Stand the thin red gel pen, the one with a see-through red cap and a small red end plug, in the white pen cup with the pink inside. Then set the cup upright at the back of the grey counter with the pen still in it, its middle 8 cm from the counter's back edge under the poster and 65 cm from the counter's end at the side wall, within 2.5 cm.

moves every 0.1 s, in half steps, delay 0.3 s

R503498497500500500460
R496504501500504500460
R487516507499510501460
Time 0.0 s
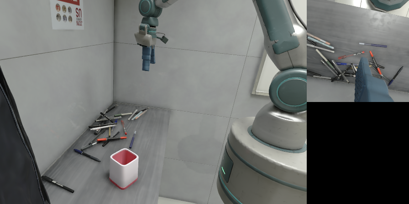C521 R496546462500600500475500403090e568443411

R473532515497516503460
R463548522496522504466
R455560528496528504500
R451570533497534506500
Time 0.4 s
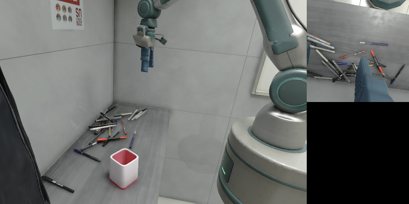C521 R493549464499600499469499405048e565445414

R450576531496536507500
R451580530496536507500
R454584527496536507500
R458586526496536507500
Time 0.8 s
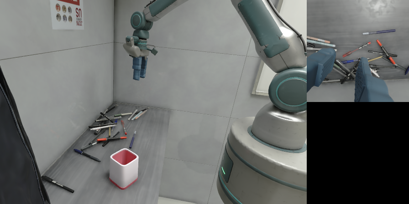C521 R484562470497600496452495413035e557452420

R463588522496536507500
R465588522496536507500
R468592519496536507500
R473594515496536507500
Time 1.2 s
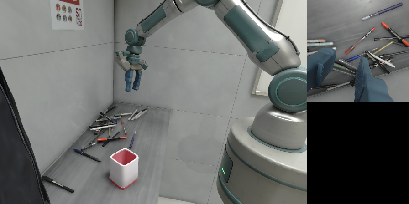C521 R475579476492599494431490428035e548465428

R478596512496536507500
R481594509496536507500
R487590507497534506500
R490582504497530506500
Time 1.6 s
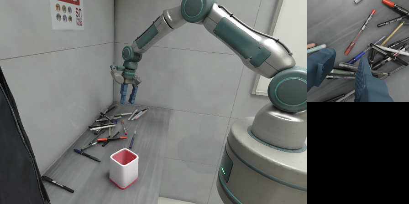C521 R469599480486599493416485448035e541478435

R496566501498522504500
R500552500500512503500
R500530497
R500512497
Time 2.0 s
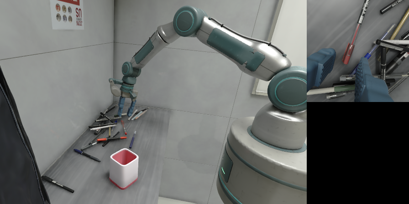C521 R466619481481598493407480470035e535492440

R500498497501500501500
hold
hold
hold
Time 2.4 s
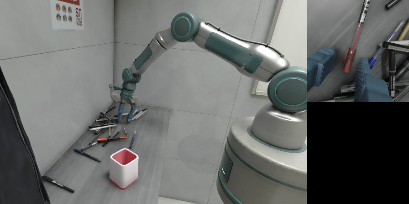C521 R466623481481598494406480472035e534495441

hold
R503494497
hold
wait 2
R501498499499500501479
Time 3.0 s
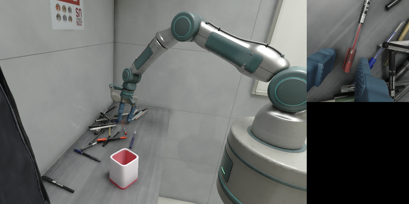C521 R466623481480598494406480472035e534495441

R503500497498500507500
R503504500495502513500
R504504502495502515500
R504506502495502515500
R503506500495500515500
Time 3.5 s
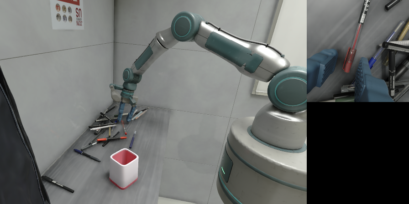C521 R466623481479598494407478472023e535494441

R501506499495500513500
R501508499497500508500
R501508499
R501508499
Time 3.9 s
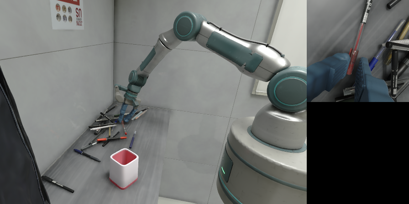C521 R467625482469595491409467474014e537494444

R501506499
R501506499
R501496499
hold
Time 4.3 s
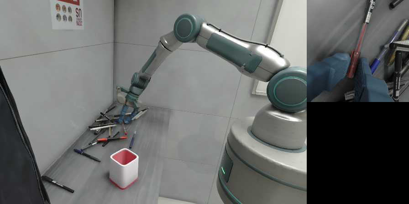C521 R467627482465593489410464474014e538496445

hold
hold
hold
hold
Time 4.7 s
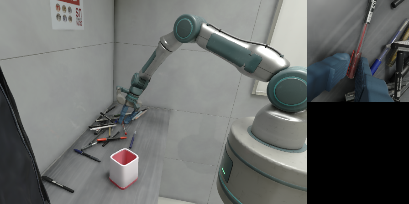C521 R467627482466593490410464474014e538496445

R502500496
hold
R502502496
hold
hold
R502500496500500500493
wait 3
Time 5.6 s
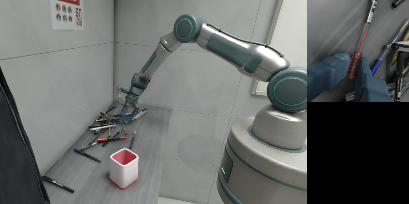C521 R467627482466593490410464474014e538496445

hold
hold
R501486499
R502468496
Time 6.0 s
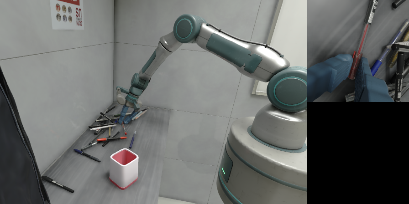C521 R467628482466593490410464474010e538496445

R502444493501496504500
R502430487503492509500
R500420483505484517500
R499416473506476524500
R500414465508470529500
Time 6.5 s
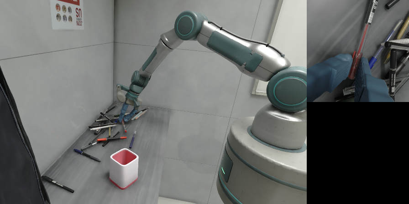C521 R467621481464593490411463472011e540489443

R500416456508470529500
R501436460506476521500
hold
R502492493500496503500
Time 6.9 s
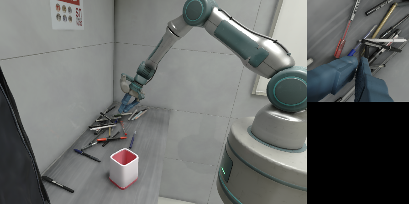C521 R467606477453588488422453459003e545479441

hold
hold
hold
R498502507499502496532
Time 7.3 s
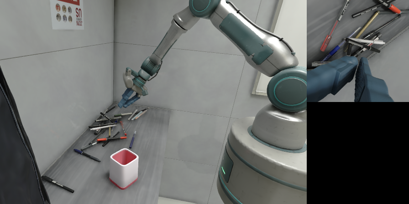C521 R467599472447583485431447450003e548473438

R497508517497506489500
R496526525496510479500
R496542525497512473500
R501560521499516467500
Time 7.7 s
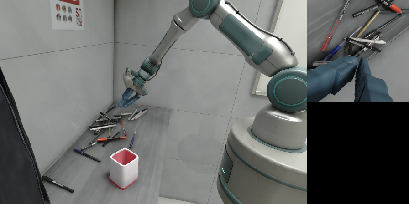C521 R466599474448584485430448451003e548473439

R502566514502518468500
R505564509504518469500
R505556506505518473500
R504546502506514480500
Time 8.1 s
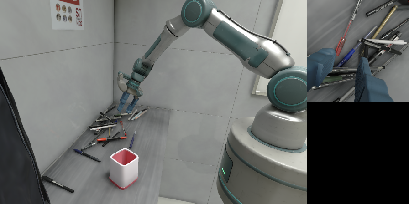C521 R466609479464592487417462459035e543482441

R503534500505510487500
R501518499
R503504497
hold
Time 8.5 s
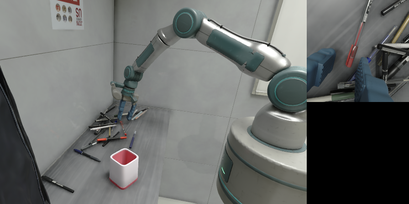C521 R466621480479598493408478468035e535493440

hold
hold
R500500497500500503479
R499504496498500507500
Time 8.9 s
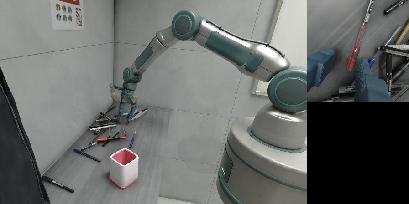C521 R466622480480598493408479468035e535493440

R499506496495500513500
R500508494494500514500
R500508497495500515500
R500508497497500514500
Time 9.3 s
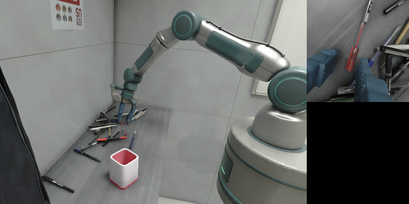C521 R466623480476597492409474469014e535494441

R500506497497500511500
R500506497
R500508497
R501510499
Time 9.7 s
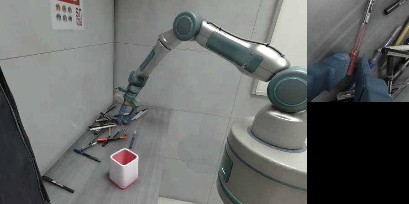C521 R466625480468594490411466470014e537494443

R503508497
R503508497
R500496497
R500496497
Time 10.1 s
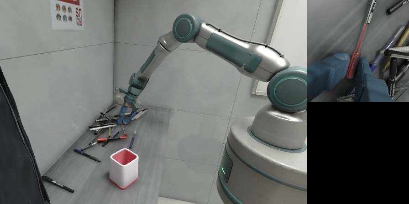C521 R466627479467594489411465470014e537496444

hold
hold
hold
hold
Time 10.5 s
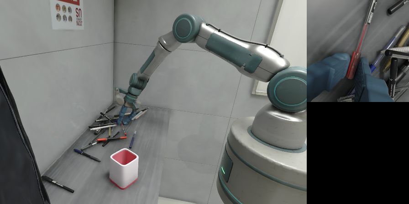C521 R466627479467594489411465470014e537496444

R503500497
hold
hold
R500500497
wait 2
R500502497500500500493
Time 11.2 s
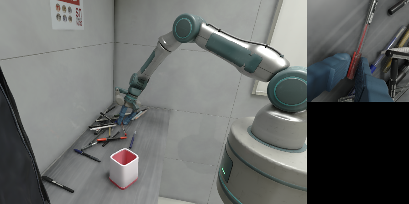C521 R466627480467594489411465470014e537496444

hold
hold
R500500497
hold
R500500497499500501497
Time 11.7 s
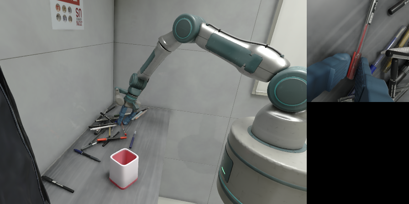C521 R466628479467594489411465470010e536496444

R500500497500500500497
R501500499500500500497
hold
hold
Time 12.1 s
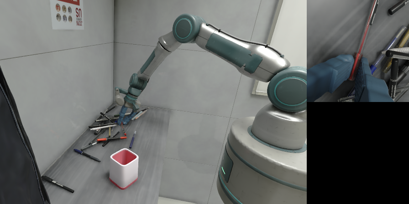C521 R466628479466594489411465470009e537496444

R502486496
R502470496
R502446493501496504500
R503434489503490509500
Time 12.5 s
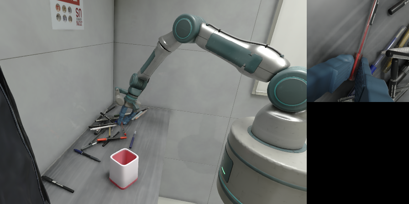C521 R466628479466594489411465470009e537496444

R502424482504480516500
R501424477504474521500
R501424469505470526500
R504426463505468526500
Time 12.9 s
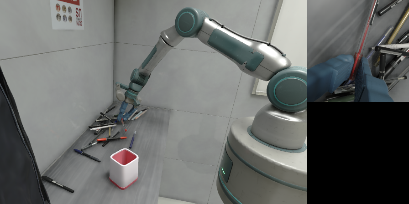C521 R466619479464593489413463467009e539489442

R503428456505468526500
R503432451505468526500
R504436444505468526500
R506440439505468526500
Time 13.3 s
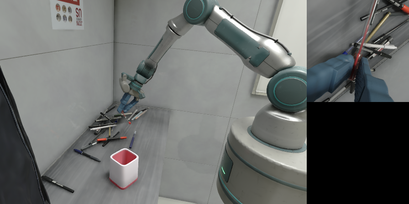C521 R466605473453587484428452450009e545478440

R507446438506468527500
R507450435506468527500
R509454431505468526500
R508456427505468526500
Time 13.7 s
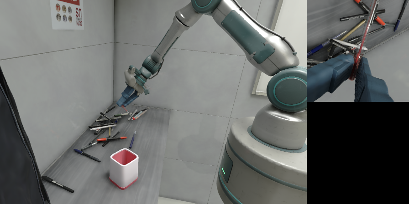C521 R467591461442577475453443433009e551467435

R509460425505468526500
R511464424505468526500
R511468424505468526500
R512470423505468526500
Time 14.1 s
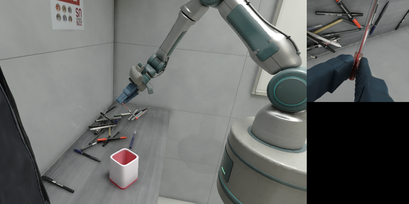C521 R468582448435567464480440423009e554462431

R511474421505468526500
R512476420505468526500
R512478420505468526500
R514480421505468526500
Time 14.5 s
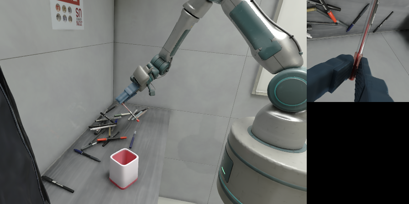C521 R469577434434559454505442419009e554460429

R514484418505468526500
R514486418505468526500
R514488418505468526500
R514490418506468524500
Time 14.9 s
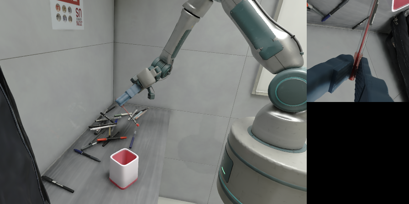C521 R471572419436549441533448421009e553459426

R515492420506468524500
R515494420505468526500
R515498420505468526500
R515500420505468526500
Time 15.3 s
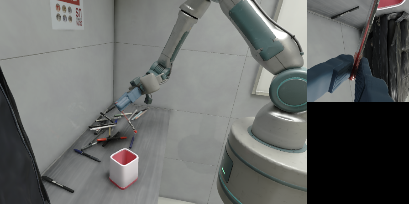C521 R474570400443541428560461430009e548460421

R515500420505470526500
R515502423505470526500
R513504432504474521500
R511504448504478516500
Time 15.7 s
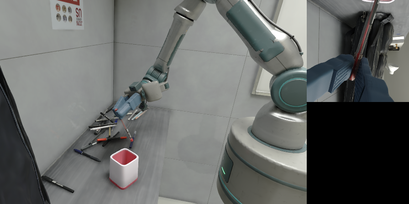C521 R476570386452535419578475443009e544462418

R508502471503488509500
R505498487501496504500
hold
hold
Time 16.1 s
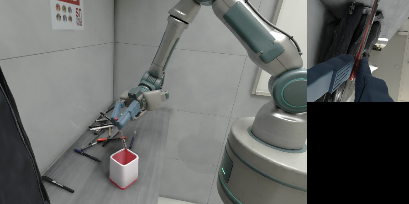C521 R478571372464531412591490459009e539464412

R501498501
hold
hold
R501498501
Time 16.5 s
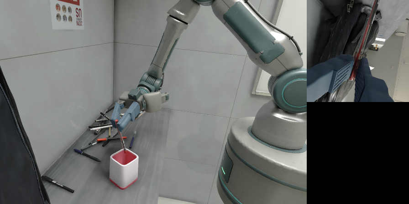C521 R479571371464531412591491460009e539464412

hold
hold
hold
R503520500
R503544503
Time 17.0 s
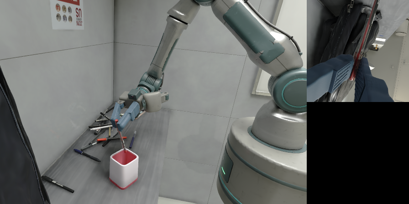C521 R478571372464531412591491459009e539465413

R503570509
R503578509
R504578507
R503566506500500500500
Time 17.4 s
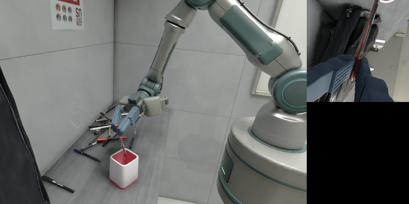C521 R479577372464531412591491460009e536468414

R501550504
R503536503
R504522502
R503512500
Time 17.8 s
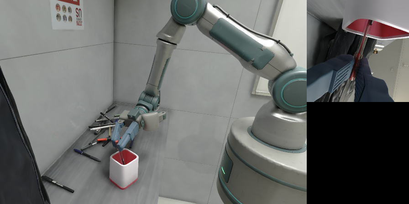C521 R479592374464531412591490460009e529480419

hold
hold
hold
hold
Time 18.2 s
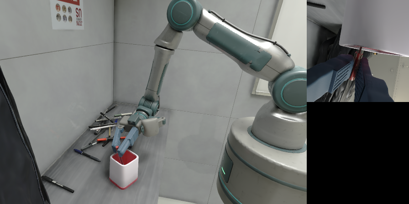C521 R479597374464531412591490460009e527486420

hold
hold
hold
R503498497500500500508
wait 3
R503494503503498497500
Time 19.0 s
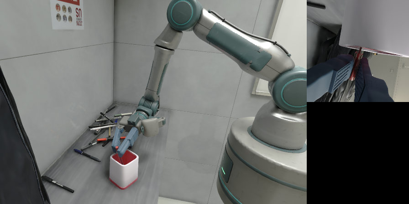C521 R479597374464531412591490460014e527485420

R505492506507496490500
R510490507513494482500
R515492505518492475500
R517492500523492472500
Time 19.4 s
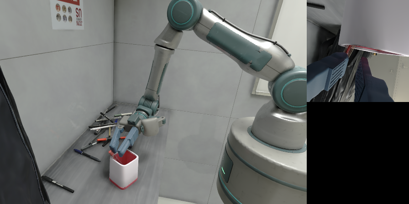C521 R479597375466532412591490460017e527485420

R518494499526492472500
R518494496529492473500
R518496496529494473500
R519498493532496475500
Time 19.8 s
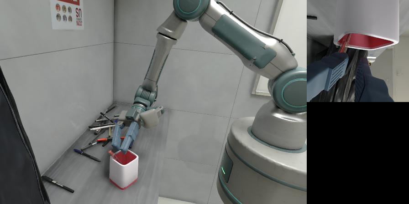C521 R482595376477548416590479463017e530477417

R519500493532496478500
R519500493533498480500
R519502493534500481500
R517502492537500484500
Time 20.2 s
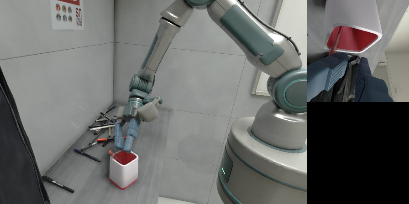C521 R486595375492570429587470460017e535466406

R516502493537500487500
R514504495539502488500
R517504495537504490500
R514504495538506491500
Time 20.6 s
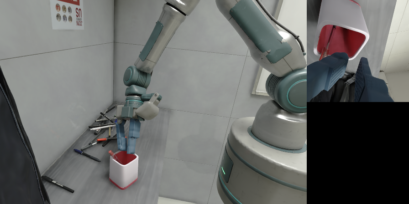C521 R489596374500586448583471453017e538459397

R513504496540506495500
R513506496540506498500
R513508496538508502500
R507508499535508505500
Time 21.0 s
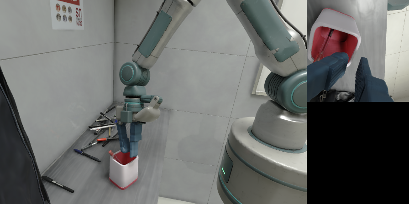C521 R491597373504595469580478444017e541456389

R504508502530508505500
R503504503521506505500
hold
hold
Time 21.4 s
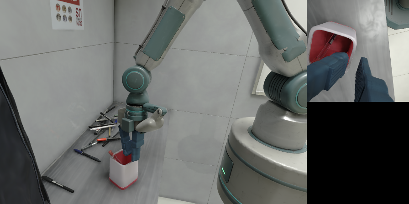C521 R492599372501600496577496437017e543454378

R503498503
hold
hold
hold
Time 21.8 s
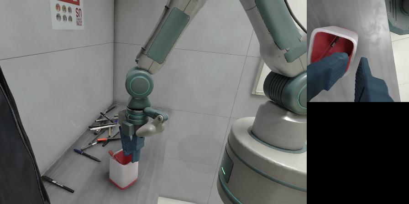C521 R492599372500600500576500435017e543454376

R504498502
hold
R503498503
hold
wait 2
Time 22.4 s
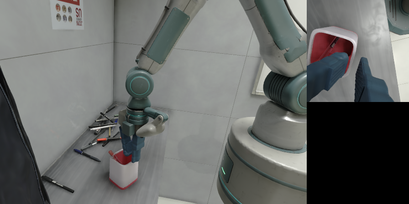C521 R493599372500600500576500435017e543454376

R500506500
R499518501
R499528501
R499532501
R499532501
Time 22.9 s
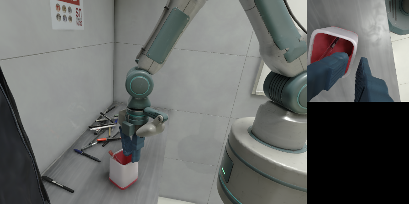C521 R492600372500600500576500435017e543454376

R500532503
R498526504
R500518503
R500508503
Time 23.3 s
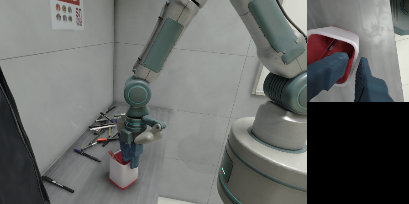C521 R492607372500600500576500435017e538458376

hold
hold
R503496500500498500500
hold
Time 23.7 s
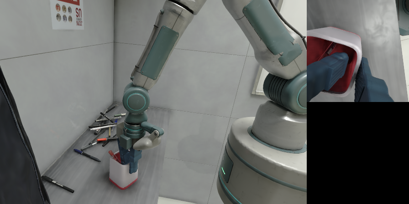C521 R491611373500600500576500435017e535461376

R501498501
hold
hold
R503496500500500500483
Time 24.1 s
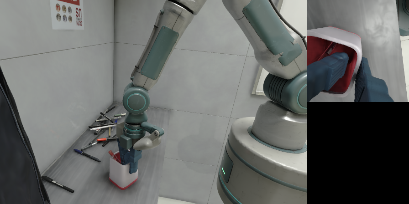C521 R491611373500600500577500436017e535461376

hold
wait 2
R501498501
hold
R501496501
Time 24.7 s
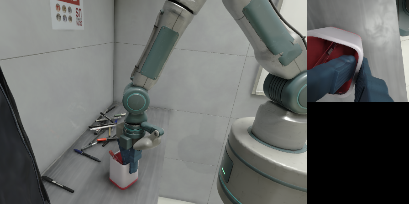C521 R491611373501600500577500436005e535461376

R500488503
R496476504
R479462509500498500500
R459454514500494500500
R430456522500486500500
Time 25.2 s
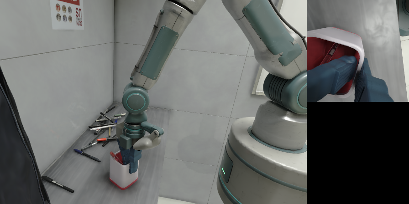C521 R491610373501600500577500436004e536460376

R411464529501482501500
R400478534501480501500
R397488534500478503500
R396498535499478501500
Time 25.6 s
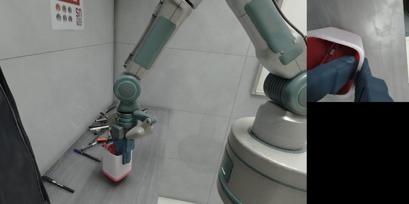C521 R483603375501600500580499440004e537460378

R399508533500478503500
R414520529501482501500
R431526524500488503500
R456530514500494503500
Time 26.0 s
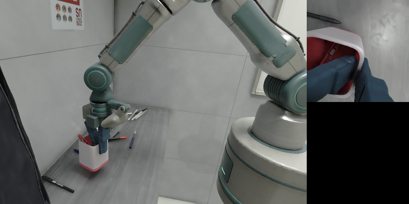C521 R462601382501600500588499452004e529468382

R476528509
R493518504
hold
hold
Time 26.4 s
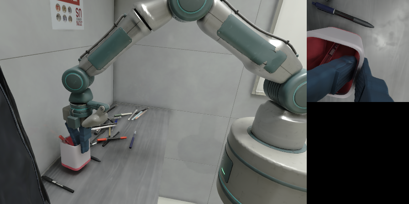C521 R447606387501600500592499461004e521481385

hold
hold
R503500500
R503504500
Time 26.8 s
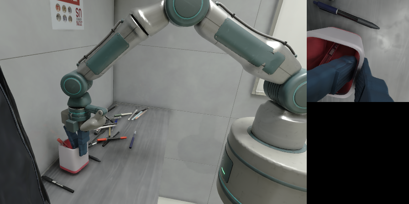C521 R446609388500600500592500461004e520483385

R501508501
R501508501
R501506501
R503506500
R503506500
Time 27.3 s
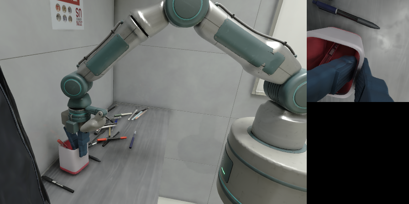C521 R445610387500600500592500461004e519484385

R503506500
R503496500
hold
hold
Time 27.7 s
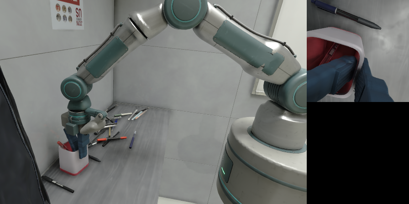C521 R445612387500600500592500461004e519485385

hold
hold
hold
R501498501500500500511
hold
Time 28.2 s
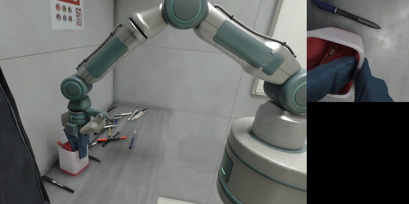C521 R445612387500600500592500461004e519484385

hold
hold
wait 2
R504492502
R506482500
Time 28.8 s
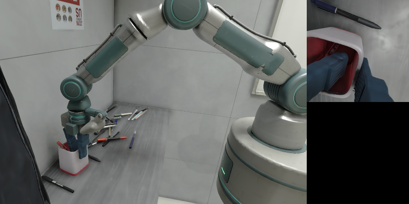C521 R445612387500600500592500461017e518485385

R507466499
R509450497
R514432498
R520412498
R530400497
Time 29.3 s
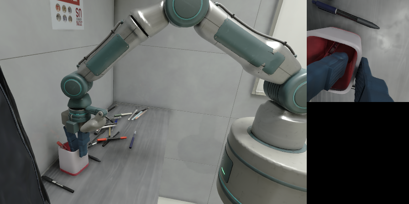C521 R446608387500600500592500461017e521481384

R544400494
R555416494
R557438493
R545462496
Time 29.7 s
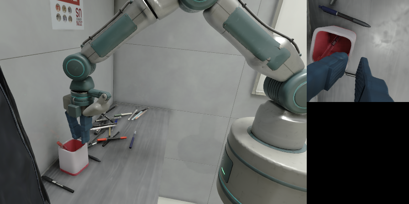C521 R450590386500600500592500461017e530467384

R524482496
hold
hold
hold
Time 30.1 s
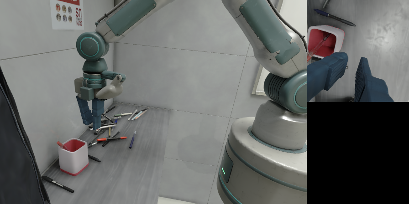C521 R459580385500600500592500461017e537459383

hold
hold
hold
hold
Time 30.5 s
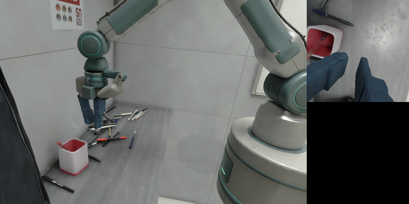C521 R460579385500600500592500461017e538458383

hold
hold
hold
hold
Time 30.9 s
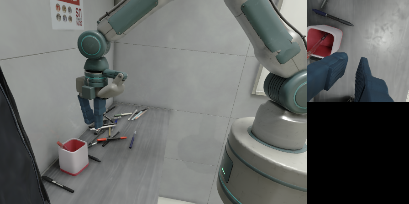C521 R460579385500600500592500461017e538458383

hold
hold
hold
hold
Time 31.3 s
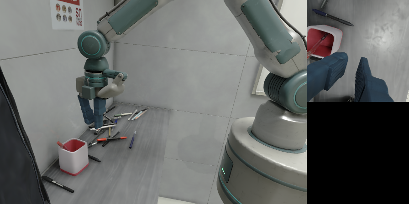C521 R460579385500600500592500461017e538458383

done
